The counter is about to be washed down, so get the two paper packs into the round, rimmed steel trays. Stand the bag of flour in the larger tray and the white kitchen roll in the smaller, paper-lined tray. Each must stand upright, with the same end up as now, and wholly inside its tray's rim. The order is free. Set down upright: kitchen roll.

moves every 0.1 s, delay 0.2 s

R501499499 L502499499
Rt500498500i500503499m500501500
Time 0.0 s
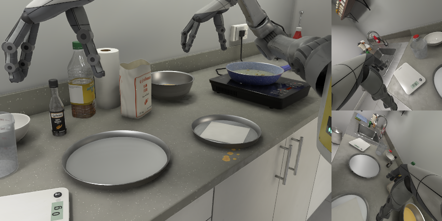C522 R534545496500600500401500485104t509490633i525612635m507613635r489613631e604549547 L460532374500600500599500515104t509510633i525388635m506387635r489387631e538487307

Rt499491496i500512494m500507496r500503498
R502499499t498481491i500519489m500515491r500512493 L501499499
Rt498477486i500525480m500522484r500520487
Rt498481486m500520483r500520485
Rm500512489r500517485
Ri500504495m500507493
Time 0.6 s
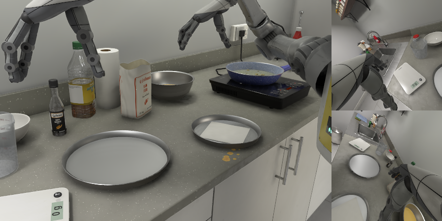C522 R534545496501600500401501485104t507471624i525631624m507628626r489625624e604549547 L460532374500600500599500515104t509510633i525388635m506387635r489387631e538487307

Rr500506494
Ri500499501m500500501r500500501
R496500502499501500500t500504503i500495505m500495505r500495505
R487502508497504500500t501507506i500492508m500492508r500491508
R475505516494507500500t501510509i500490509m500490509r500490509
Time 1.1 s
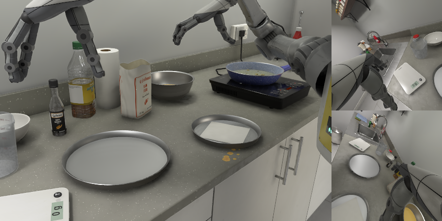C522 R534545496501600500401501485104t506461615i525642612m507642613r488643609e604549547 L460532374500600500599500515104t509510633i525388635m506387635r489387631e538487307

R464508523491511500500t501511508i500489509m500490509r500489509
R457509526489513500500t501510505i500489508m500489508r500489508
R456509527488514501500t501510504i500489507m500489507r500489507
R456509527488515502500i500489507m500489507r500490507
R457509527489515503500i500489507m500489506r500490506e492496500
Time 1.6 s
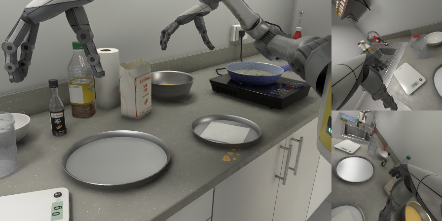C522 R518548505501599486400501500104t507475625i525627626m507627627r489627623e602549547 L460532374500600500599500515104t509510633i525388635m506387635r489387631e538487307

R457509527489515504500t500502500i500494503m500495503r500495503e492496500
R457510527489515504500t500503501i500495502m500495501r500495502
R457509527489514505500t500505503m500497501
R457510527490514506500i500498501
R463508523492512505500t501505503r500499500
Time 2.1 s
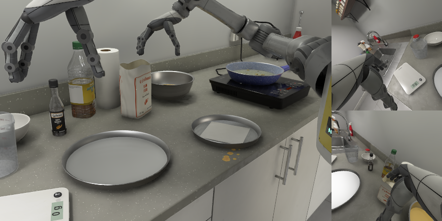C522 R494554519492593465404501526104t508484629i525613634m507614635r489614631e597547547 L460532374500600500599500515104t509510633i525388635m506387635r489387631e538487307

R473505517494509504500 L502499499
R485502509496506503500t500505501i500497501m500498500
R495499503t500501500i500500501m500500499
Rt500501500m500501500
Rm500501500
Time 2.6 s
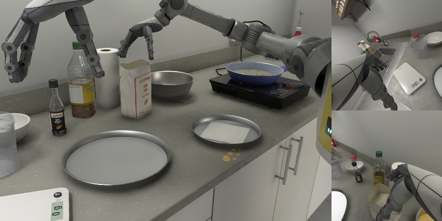C522 R476558530479587455410501543103t509491633i525610635m507611636r489612631e590546546 L460532374500600500599500515104t509510633i525388635m506387635r489387631e538487307

hold
hold
hold
R503498497
hold
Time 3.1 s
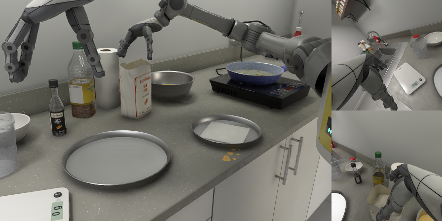C522 R475558530478587455410500544103t509491633i525610636m507611635r489612631e590546546 L460532374500600500599500515104t509510633i525388635m506387635r489387631e538487307

R502498498
hold
hold
R501507501
R500517502
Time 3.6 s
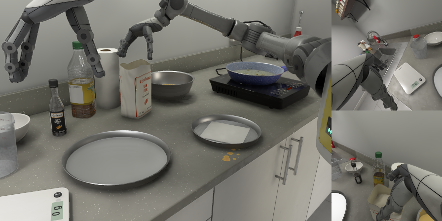C522 R475558529478587455410500544103t509492633i525610636m507611635r489612631e590546546 L460532374500600500599500515104t509510633i525388635m506387635r489387631e538487307

R500526502500500501500
R501529501
R502527500
R502521499
R502511498
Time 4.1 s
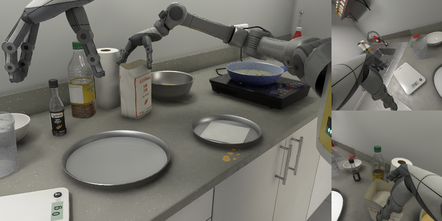C522 R475568531478586455410500544103t509492633i525610636m507611635r489612631e592552546 L460532374500600500599500515104t509510633i525388635m506387635r489387631e538487307

hold
hold
hold
R501499500
Rt501504501m500498500r500498500
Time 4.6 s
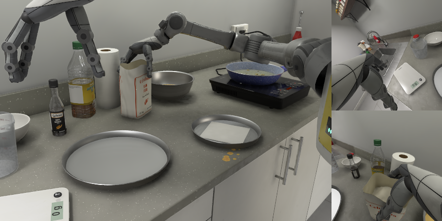C522 R475574530478586455410500544103t509492633i525610636m507611635r489612631e593555546 L460532374500600500599500515104t509510633i525388635m506387635r489387631e538487307

Rt501507501i500497500m500495500r500495500
R502498499t502510501i500494500m500492500r500492500
Rt500499500i500492499m500490500r500490500
Rm500489500r500490500
Ri500495499m500489500r500490500
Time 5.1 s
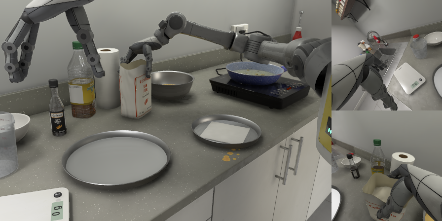C522 R475574530478586455410499544091t510498634i525605637m506606635r489606631e593555546 L460532374500600500599500515104t509510633i525388635m506387635r489387631e538487307

Ri500493500m500490500r500490500
Ri500490500m500501500r500489500
Ri500490500m500501500r500501500
Rt500507501i500498500m500498499r500499500
Rt501524503i500491500m500492499r500498500
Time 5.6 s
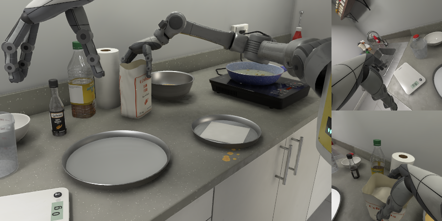C522 R475574531477586455410499544085t509493634i525594635m506594635r489593631e593555546 L460532374500600500599500515104t509510633i525388635m506387635r489387631e538487307

Rt501538501i499482499m500488499r500495500
Rt501538499i499477498m500487498r500492500
Rt500534498i498475497m500485498
Rt500533497r500492499
Rt499533497r500492499
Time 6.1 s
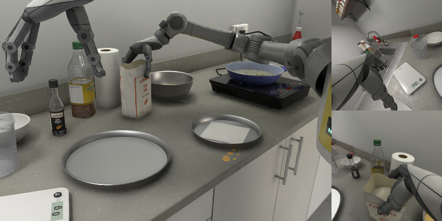C522 R475574531477586455410499544072t511504635i525592636m507593635r489593632e593555546 L460532374500600500599500515104t509510633i525388635m506387635r489387631e538487307

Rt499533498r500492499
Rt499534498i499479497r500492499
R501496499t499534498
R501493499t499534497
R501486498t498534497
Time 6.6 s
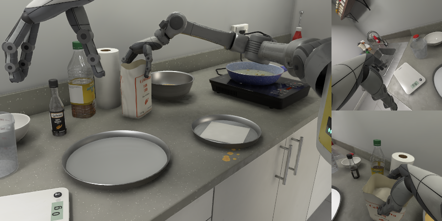C522 R475574531477586455410499544071t511503635i525590635m507590635r489590631e593555546 L460532374500600500599500515104t509510633i525388635m506387635r489387631e538487307

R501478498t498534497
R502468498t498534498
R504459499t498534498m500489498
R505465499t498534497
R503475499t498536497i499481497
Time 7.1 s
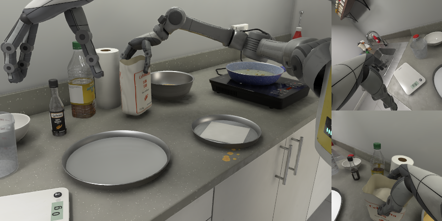C522 R474568531477586455410499544071t511503635i525590635m507590635r489590631e592552546 L459532374500600500599500515104t509510633i525388635m506387635r489387631e538487307

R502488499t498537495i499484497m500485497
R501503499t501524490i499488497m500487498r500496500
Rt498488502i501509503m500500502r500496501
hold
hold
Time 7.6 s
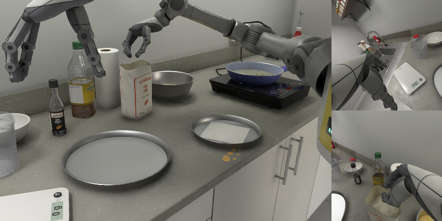C522 R475558530477586455410499544013t517541630i523566632m507574633r489582630e590547546 L460532374500600500599500515104t509510633i525388635m506387635r489387631e538487307

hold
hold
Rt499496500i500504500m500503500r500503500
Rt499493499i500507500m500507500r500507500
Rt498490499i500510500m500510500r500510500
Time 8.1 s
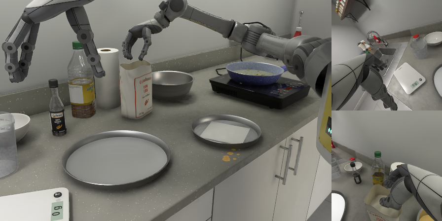C522 R475559530477586455410499544039t514524634i524578635m507578635r489579631e591547546 L460532374500600500599500515104t509510633i525388635m506387635r489387631e538487307

Rt498489500i500510500m500511500r500510500
Rt498489500i500511500m500510500r500510500
Rt498489500i500511500m500510500r500510500
Rt498490500i500511500m500510500r500511500
R501498499t498490500i500510500m500511500r500511500
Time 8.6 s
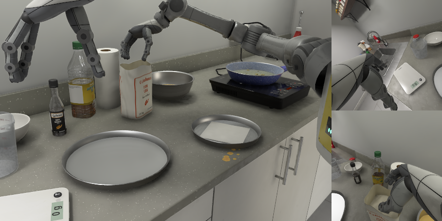C522 R475559530478586455410500544067t512510634i524592636m507592635r489593631e591547546 L460532374500600500599500515104t509510633i525388635m506387635r489387631e538487307

Rt498490500i500508500m500511500r500510500
Rt499491499i500505500m500509500r500509500
Ri500505499r500505500
hold
Ri500502500
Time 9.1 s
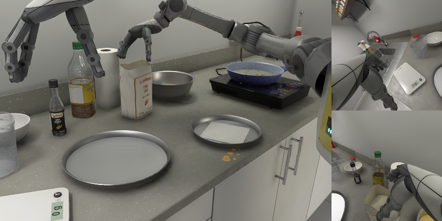C522 R475559530478586455410500544100t509492634i525608636m507610635r489610632e590547546 L460532374500600500599500515104t509510633i525388635m506387635r489387631e538487307

hold
hold
hold
R503507497500501500500
R504516495500502500500
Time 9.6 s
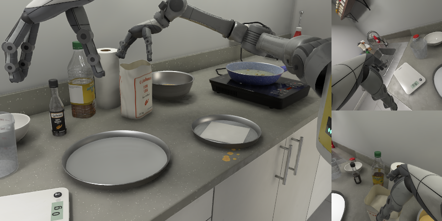C522 R475559530478586455410500544104t509490633i525611635m507611635r489612632e590547546 L460532374500600500599500515104t509510633i525388635m506387635r489387631e538487307

R504523496
R503527498500501500500
R502525498
R501519498
R501511499
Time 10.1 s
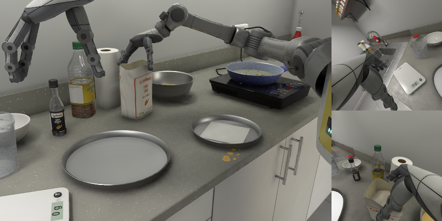C522 R476569529477586455411500546104t509490633i525611635m507612635r489612632e593552546 L460532374500600500599500515104t509510633i525388635m506387635r489387631e538487307

hold
hold
Rt500501500
Rt501504501m500498500r500499500
Rt500502501i500496500m500495500r500496500
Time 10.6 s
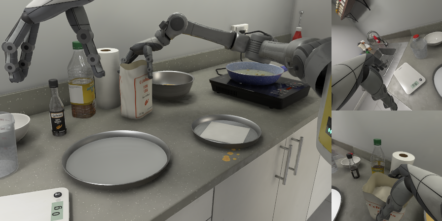C522 R476575529477586455411500546104t509490633i525611635m507612635r489612632e594555546 L460532374500600500599500515104t509510633i525388635m506387635r489387631e538487307

hold
Ri500496500m500495500r500496500
Ri500496500m500495500r500496500
Ri500495500m500495500r500496500
Ri500496500m500495500r500496500
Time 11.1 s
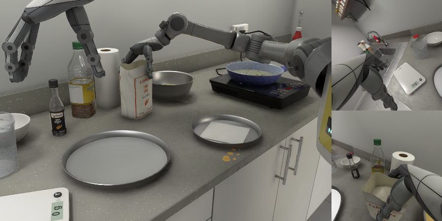C522 R476575529477586455411500546099t509491633i525607635m507606635r489608632e594555546 L460532374500600500599500515104t509510633i525388635m506387635r489387631e538487307

Rt500499500i500496500m500495500r500496500
Ri500496500m500495500r500496500
Ri500496500m500495500r500496500
Ri500496500m500495500r500496500
Ri500496500m500495500r500496500
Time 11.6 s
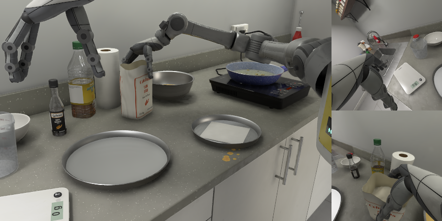C522 R476575529477586455411500546093t509489633i524599636m507598635r489601632e594555546 L460532374500600500599500515104t509510633i525388635m506387635r489387631e538487307

Ri500496500m500499500r500496500
Ri500496500m500501500r500496500
Rt500507502i500497500m500498500r500494500
Rt500523504i500489500m500493499r500495500
Rt501538504i499481499m500489499
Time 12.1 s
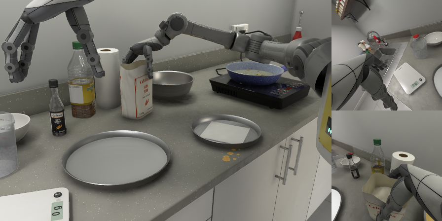C522 R475575529477586455411500546090t509489633i524594635m507595635r489595632e594555546 L460532374500600500599500515104t509510633i525388635m506387635r489387631e538487307

Rt501541502i499478498m500488498r500494499
Rt500536500i499475496m500484497r500492499
Rt498531499 L501500499
Rt498529499r500492500
Rt497530500i498476497r500492500
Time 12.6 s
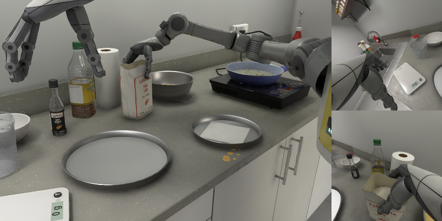C522 R476575529476586455411499546071t511505636i525592636m507592635r489592631e594555546 L460532374500600500599500515104t509510633i525388635m506387635r489387631e538487307

Rt497530500
R501498498t497530500r500492499
R501497498t497530500
R501495498t496530500
R500492498t496530500
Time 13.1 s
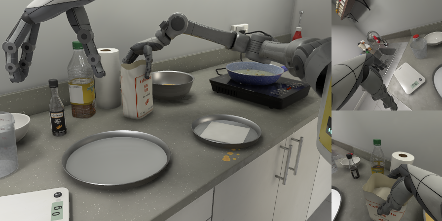C522 R476575529476586456411499546071t511503636i525591636m507591635r489591632e594555546 L460532374500600500599500515104t509510633i525388635m506387635r489387631e538487307

R500488498t495530500
R501481498t495530500
R503474498t495530500
R504469498t494531500r501492499
R503469498t494533500i500479497m500489498
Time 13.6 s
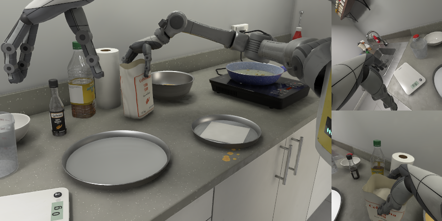C522 R475573529477586455411500546072t511502636i524590636m507590635r489590631e593553546 L459532374500600500599500515104t509510633i525388635m506387635r489387631e538487307

R503470499t494532499
R503476500t494532499
Rt493532499m499489498
R502492499t493532500i499480497
Rt493532500
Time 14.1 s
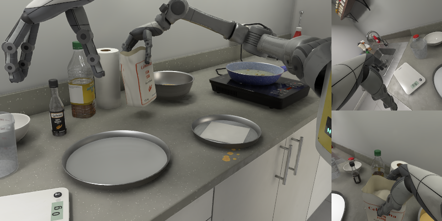C522 R475560529476586455411499546072t510501635i525589636m507589635r489589631e592548547 L460532374500600500599500515104t509510633i525388635m506387635r489387631e538487307

Rt493532499
R503494499500500499500t492532499
Rt492532499
R503493495500499499500t492532499
R502492489t491532499
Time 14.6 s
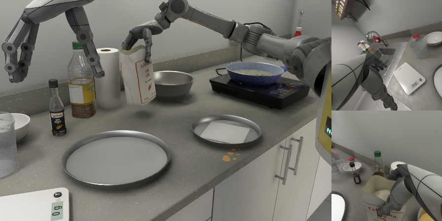C522 R475560529476586455411500546072t510501635i525588636m507589635r489589631e592547547 L459532374500600500599500515104t509510633i525388635m506387635r489387631e538487307

R501491480501497500500t491532499
R501489471501495501500t491532499
R500488462500494501500t491532499
R500488455500493501500t490532499
R499488450501491501500t490531499
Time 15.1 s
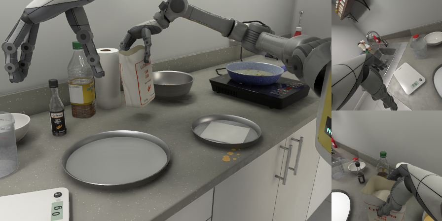C522 R475559522478587455409499542072t510501635i525588636m507589635r489589631e590545546 L459532374500600500599500515104t509510633i525388635m506387635r489387631e538487307

R499490448501490501500t490531499m500490498
R499490447500490502500t490532499r500493500
R499492447500490502500t489532499
R499492448500490502500t489532499
R499493451500491502500t489532499
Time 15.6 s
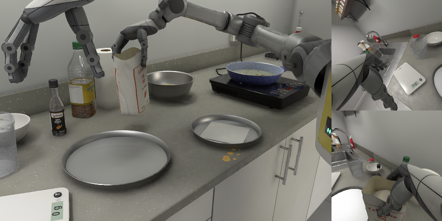C522 R473556495483587453404496527072t510500635i525588636m507589635r489589631e584537545 L459532374500600500599500515104t509510633i525388635m506387635r489387631e538487307

R499493452500492502500t489532499r500493499e474498494
R499494451499491502500t488532499e464524494
R498495448500490503500t488532499e456532490
R498497447500491502500t488532499e457530488
R499503450500492502500t488532499
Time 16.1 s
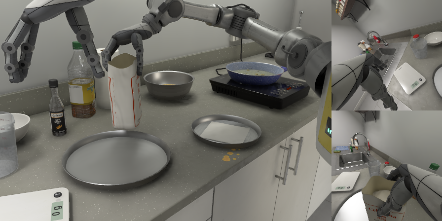C522 R471556467488586451401492510072t510500635i525588636m507588635r489588632e571532541 L460532374500600500599500515104t509510633i525388635m506387635r489387631e538487307

R500514459500493502500t488532499
R501522472500495502500t488532499
R502524487t488532499
R502520496t488532499
R502513500500500500500t488532499
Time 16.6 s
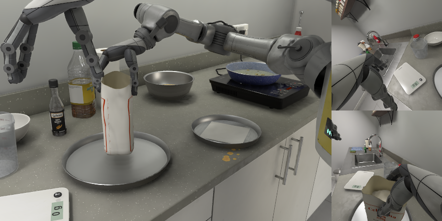C522 R470564444492586450401489496072t510500635i525588636m507588635r489588632e554546535 L459532374500600500599500515104t509510633i525388635m506387635r489387631e538487307

R502507501t488532499i499482497m500491499
Rt488532499
Rt488532499
Rt488532499m500491498
Rt488532499
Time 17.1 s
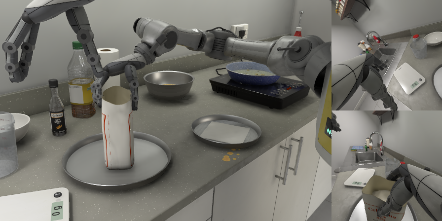C522 R470572443493586449401489495072t510500635i525588636m507588636r489588632e554550535 L460532374500600500599500515104t509510633i525388635m506387635r489387631e538487307

R502502498t492519501i500489499m500495499r500496500
Rt499503500i500498500m500499500r500499500
R502502498t500499500i500501500m500501500r500501500
hold
Rt500500501i499500500m500501500r500501500
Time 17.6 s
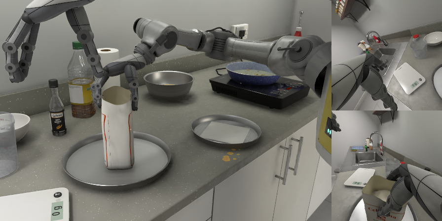C522 R470572443492586449401488495074t510499635i525589636m507589636r489589632e554550535 L460532374500600500599500515104t509510633i525388635m506387635r489387631e538487307

Ri500501500
Rt500500501i500503500m500503500r500503500
Rt499494497i500509499m500510499r500510499
R501499500t499488494i500515500m499518499r500514499
R502494500t498483491i500515500m499520499r500518499
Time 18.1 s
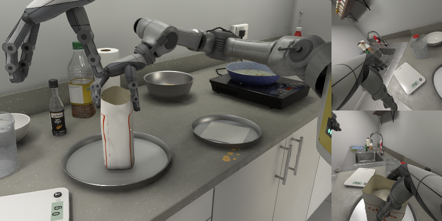C522 R470572443492586449401488495083t509493634i525593636m507593636r489593632e554550535 L460532374500600500599500515104t509510633i525388635m506387635r489387631e538487307

R503484499t498481490i500516496m500516497r500516497
R504471499t498487494i500512494m500511495r500514495
R505463504501502500500i500509494m500508495r500510495
R505461517503506500500t500499500
R504467531504508499500t500501501i500504498
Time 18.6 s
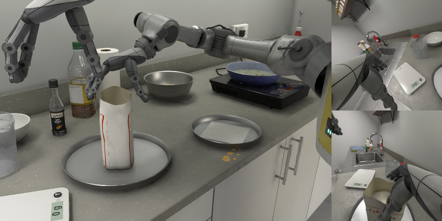C522 R470566443493586450401489495104t506470623i525616633m506618632r489618628e553547535 L460532374500600500599500515104t509510633i525388635m506387635r489387631e538487307

R502481543504509499500t500502502
R500492550504510498500t500503502
R499497552504510498500t500504502
R499498551504510498500
R500497551505510498500t500504501
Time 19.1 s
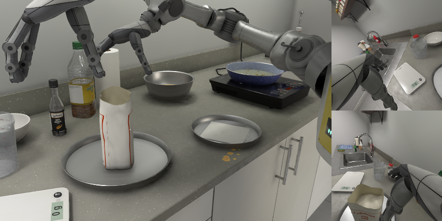C522 R471553462487589457401490510104t506471624i525623629m506623629r489623625e564532539 L460532374500600500599500515104t509510633i525388635m506387635r489387631e538487307

R500496552505510498500t500503501
R500497552505511497500t500503501
R500497552505511497500t500503501e518454487
R501497552504511497500t500503501e514466489
R501496553504511497500
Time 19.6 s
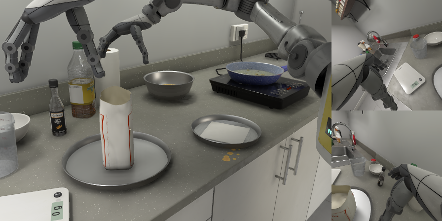C522 R469552490484593466404493528104t507477627i525623629m506623629r489623625e580512539 L460532374500600500599500515104t509510633i525388635m506387635r489387631e538487307

R500498553504511497500
R497498552504510497500t500501500
R492498550504510497500
R484498548504510497500e471562519
R476500546504511496500e454575515
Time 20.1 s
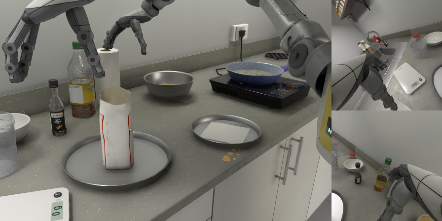C522 R467551520484596476411497545104t508480628i525623629m506623629r489623625e585502535 L460532374500600500599500515104t509510633i525388635m506387635r489387631e538487307

R468501540504510496500e443562501
R463500533504509496500
R466499526503508497500
R475498519503506498500
R485499512503504499500 L503498499
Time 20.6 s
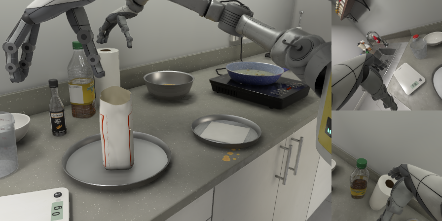C522 R453551545487598483420500561104t508480627i525623629m506623629r489623625e563529538 L459532375500600500599500515104t509510633i525388635m506387635r489387631e538487307

R494499505
hold
R500499498 L502499499
hold
R501501499t500503501i500496502m500497502r500497502 L501500498
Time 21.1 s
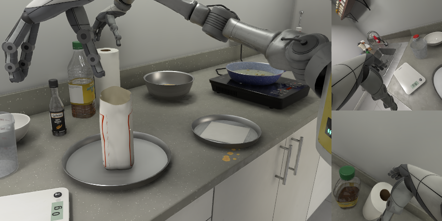C522 R445551551489598487424500565104t508480627i525623629m506623629r489623625e552531533 L460532374500600500599500515104t509510633i525388635m506387635r489387631e538487307

R501506503t501505502i500494503m500495503r500495503
R501514506t500505503m500495503r500495503
R501523504t500501500i500499500m500499500
R501526500t500506502i500497501m500498500
R501523499t500500501i500500501m500499501
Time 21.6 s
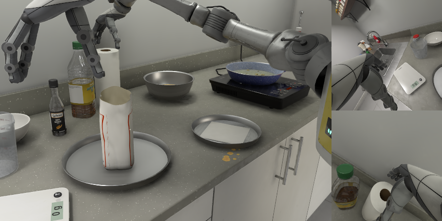C522 R444555553488598487424500565104t508484629i525617632m506619632r489619628e552533534 L460532374500600500599500515104t509510633i525388635m506387635r489387631e538487307

R502516498t499501500i500501500m500499500
R502507499t500498499m500501500
Rt500499500i500499500m500500501
Ri500499501m500500501
hold
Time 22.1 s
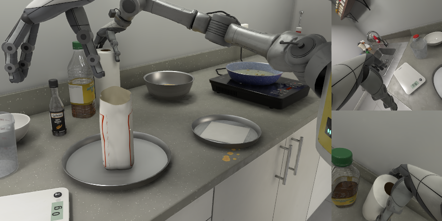C522 R444566553488598487424500565104t508486630i525617632m506617632r489618629e554536535 L460532374500600500599500515104t509510633i525388635m506387635r489387631e538487307

Rt500503501i500499501m500497501r500498501
Rt501506503i500495502m500493502r500494503
Rt500501501i500492503m500491502r500491502
Ri500499501m500490501r500490501
Rt500502500m500490500r500490500
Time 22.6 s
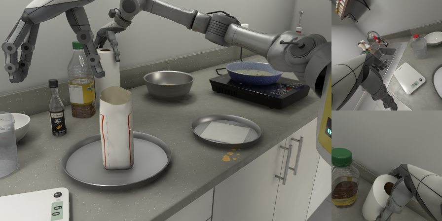C522 R444565553488598487424500565104t508486631i525616633m506614634r489615630e554536535 L460532374500600500599500515104t509510633i525388635m506387635r489387631e538487307

Rm500489500r500490500
Rt501508503i500496502m500501500r499500500
Rt500515504i500493502m500501500
Rt500522505i500490503m500499500
Rt500523505i499489503m500496500r500501500
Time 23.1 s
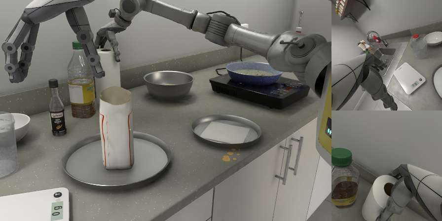C522 R444565553488598487424500565104t508484631i525615634m506603635r489601631e554536535 L460532374500600500599500515104t509510633i525388635m506387635r489387631e538487307

Rt499519504i499489503
Rt499517503m500497500
Rt499516503
Rt498515503m500499500
Rt498514503
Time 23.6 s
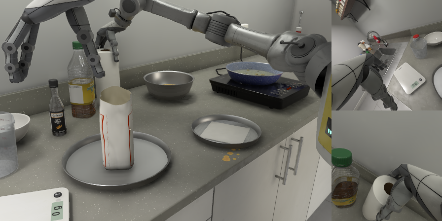C522 R444565553488598487424500565097t509492633i525610635m506601635r488605631e554536535 L460532374500600500599500515104t509510633i525388635m506387635r489387631e538487307

Rt498514502
Rt498515502
R502498499t498514502
R502496498t497511502i499493502
R502491499t497511502
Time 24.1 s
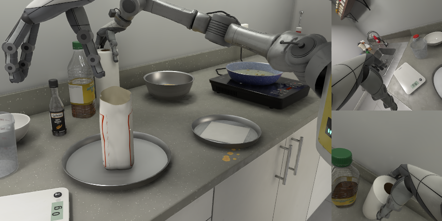C522 R444565553488598487424500565093t510495634i525609636m506600635r488605631e554536535 L460532374500600500599500515104t509510633i525388635m506387635r489387631e538487307

R501484499t497511501
R502478498t496512501
R502472498t496511501
R502471499t496513501i500488502m500495500r500498500
R502476499t496511501i500488502r500495500
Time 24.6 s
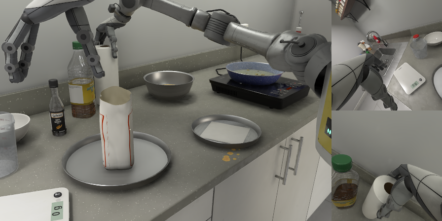C522 R444560553489598487424500565091t510498635i525609636m506600635r488605631e553534535 L460532374500600500599500515104t509510633i525388635m506387635r489387631e538487307

R502484499t495511501i500494501m500493500
Rt495512500i500496500
R502497499t495513500
Rt494512500
Rt494513500m500493500r500499500
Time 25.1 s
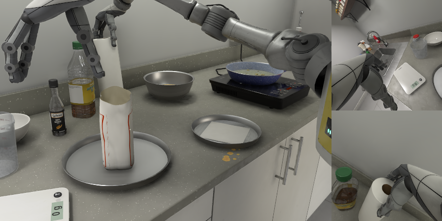C522 R444551553488598487424500565085t510499635i525602637m506600635r488600631e551531533 L460532374500600500599500515104t509510633i525388635m506387635r489387631e538487307

Rt494513500m500492500r500498500
Rt494514500i500496500
Rt493514500
R502497499t493514500r500499500
Rt493514500m500491500
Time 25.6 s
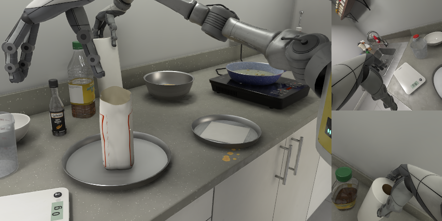C522 R444551553488598487424500565085t510500634i525601637m507600635r488598631e551531533 L460532374500600500599500515104t509510633i525388635m506387635r489387631e538487307

Rt493515500i500496500r500499500
Rt493515500
R503498498t493515500r500499500
R508497495t493515500m500490500
R515495491t493515500i500495501r500499500
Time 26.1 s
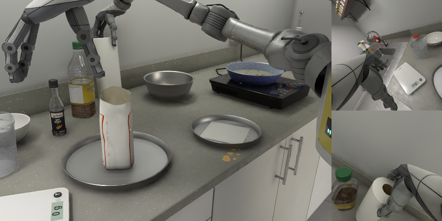C522 R444550553488598487424500565084t510500634i525600636m507600636r488597631e551531533 L460532374500600500599500515104t509510633i525388635m506387635r489387631e538487307

R525493485t493516500
R535491480t493516500
R542491475t493516500i500496500
R546491472t493516500
R547492471499505500500t493516500m500491500
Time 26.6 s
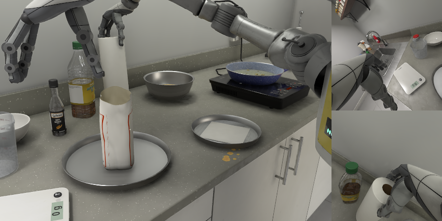C522 R454549547488598488425499566084t510500634i525600637m507599636r488596631e563527538 L460532374500600500599500515104t509510633i525388635m506387635r489387631e538487307

R546493471500511500500t493516500e544438487
R544495471500515500500t493516500
R542496472500517501500t493516500
R540498475500518501500t493515500
R539498477501518500500t493515500i501496501
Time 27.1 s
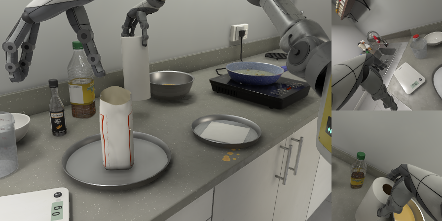C522 R477546533485598491435498576083t510500634i525600636m507599636r488596631e588498534 L460532374500600500599500515104t509510633i525388635m506387635r489387631e538487307

R539498477501518500500t493516500r500499500
R538498477501518500500t493516500i500496500
R537498476501518500500t493516500m499490500e504490491
R536498476501518500500t493516500e499502501
R536498478501519499500t493516500e496506505
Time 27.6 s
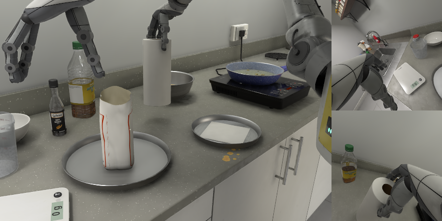C522 R498546520481598499464494593084t510500634i526600637m508599636r488596631e599481523 L460532374500600500599500515104t509510633i525388635m506387635r489387631e538487307

R536498479501519499500t493516500e494500499
R536498477502518499500t493516500
R536498476502518499500t493516500
R537498475501518499500t493516500
R537498475501518499500t493516500e493487487
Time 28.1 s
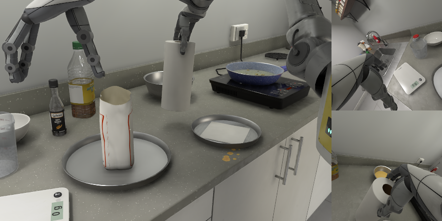C522 R516546509482598508497491600083t510500634i526599636m507599636r488596631e599479521 L460532374500600500599500515104t509510633i525388635m506387635r489387631e538487307

R537498476501518499500t493516500e489493493
R538500476501519499500t493516500e491491489
R538507476501519499500t493516500e488490487
R536514476501518498500t493516500e481493490
R528523482500513499500t493516500e477498495
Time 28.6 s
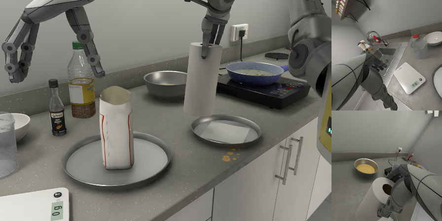C522 R536546496486598517531488594083t510500634i526599636m507599636r488596631e597472514 L460532374500600500599500515104t509510633i525388635m506387635r489387631e538487308

R518530489499506499500t493516500e473507503
R509527495t493516500e475509505
R504518498t493516500e483505501
R502508498t493516500e491501498
R502502498t493516500e496501498
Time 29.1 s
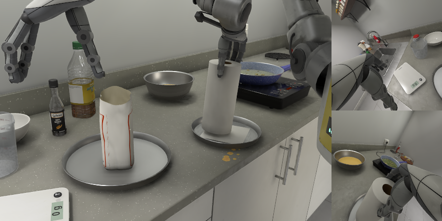C522 R549559489491597521548486587083t510500634i526599636m507599636r488596631e586472512 L460532374500600500599500515104t509510633i525388635m506387635r489387631e538487308

Rt493516500i500496501e497501499
Rt493516500
Rt493516500 L501499500
Rt495512500i500497500m500493500
Rt498504500i500499500m500498500
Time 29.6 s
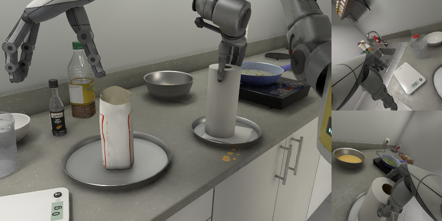C522 R549561488491598520548486587083t510500634i526600636m507599636r488596631e584473512 L460532374500600500599500515104t509510633i525388635m506387635r489387631e538487307

R501501499t500499500i500501500m500501500r500501500
hold
Ri500501500r500501500
Rt500500501i500501500m500501500r500502500
R502499499t500498500i500503500m500502500r500504500
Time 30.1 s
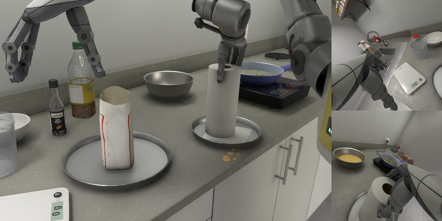C522 R549562488491598520548487587087t510498634i527601636m507601636r488596631e584473512 L460532374500600500599500515104t509510633i525388635m506387635r489387631e538487308

Rt499494500i499507500m500509500r500509500
Rt499490498i498512498m499514499r500511500
Rt499490497i498514495m499513497r500516497
R501498499t499491495i499514493m500510495r500516495
R501494499t499491494i500512493m500507494r500513495
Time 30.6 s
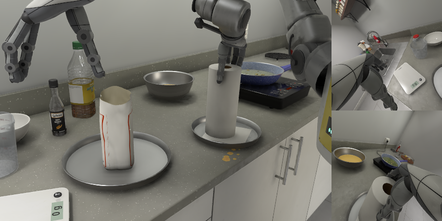C522 R549562488491598520548487587104t509490633i526612635m507611636r488606631e584473512 L460532374500600500599500515104t509510633i525388635m506387635r489387631e538487308

R502489499t499495496i501508495
R502481499i501505497
R500473499i500504497m500501500
R494465496i500504497
R488461494i500504497
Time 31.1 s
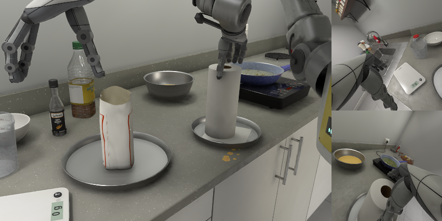C522 R549557488491598520548487587104t508480627i525621631m507623629r488623626e587473513 L460532374500600500599500515104t509510633i525388635m506387635r489387631e538487308

R479466490i500504497
R473474488i500504497
R475482490i500504497
R482488493i501504497
R492494497i501504497
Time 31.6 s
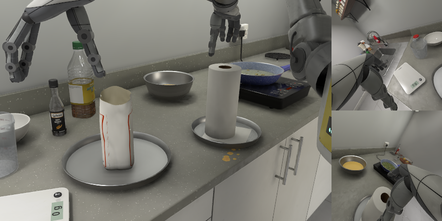C522 R540540485492598520548487587104t508480627i524621631m507623629r488624626e589468507 L460532374500600500599500515104t509510633i525388635m506387635r489387631e538487308

Ri501504497
R502499499i500504497
Ri500504497
Ri500504497
Ri500504497
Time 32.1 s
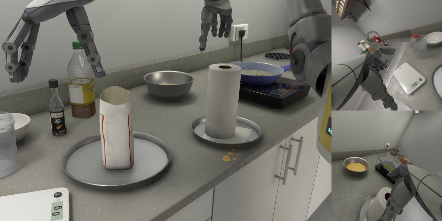C522 R535537483491598520548487587104t508480627i525621631m507623629r488624626e587466504 L460532374500600500599500515104t509510633i525388635m506387635r489387631e538487308

Ri500504497
R501499500i500504497
Ri501504497
Ri501504497
Ri501504497
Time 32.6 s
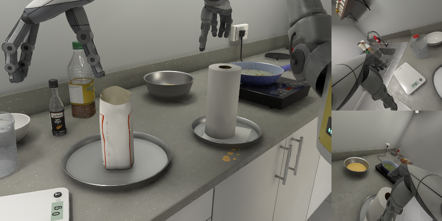C522 R534537483491598520548487587104t508480627i524621631m507623629r488624626e587466503 L460532374500600500599500515104t509510633i525388635m506387635r489387631e538487308

Ri500504497
Ri500504497
Ri500504497
Ri500504497
Ri500504497
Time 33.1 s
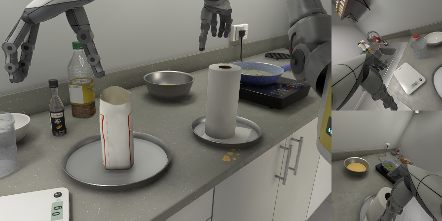C522 R534537483491598520548487587104t508480627i525621631m507623629r488624626e587466503 L460532374500600500599500515104t509510633i525388635m506387635r489387631e538487308

Ri500504497
Ri501504497
Ri501504497
Ri501504497
Ri500504497
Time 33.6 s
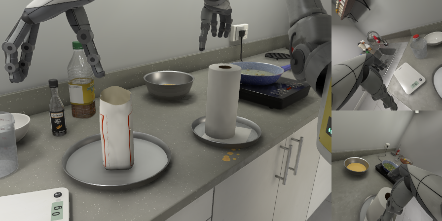C522 R534537483491598520548487587104t508480627i525621631m507623629r488624626e587466503 L460532374500600500599500515104t509510633i525388635m506387635r489387631e538487308

Ri500504497
Ri500504497
Ri500504497
Ri500504497
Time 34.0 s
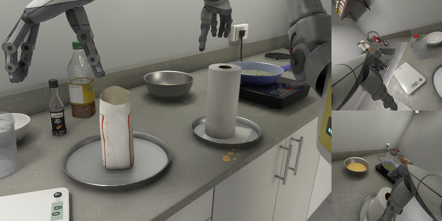C522 R534537483491598520548487587104t508480627i525621631m507623629r488624626e587466503 L460532374500600500599500515104t509510633i525388635m506387635r489387631e538487308

Ri500504497
Ri501504497
Ri501504497
Ri500504497
Ri500504497
Ri500504497
Ri501504497
Ri501504497
Ri500504497
Ri500504497
Ri500504497
Ri500504497
Ri500504497
Ri500504497
Ri501504497
Ri501504497
Ri501504497
done
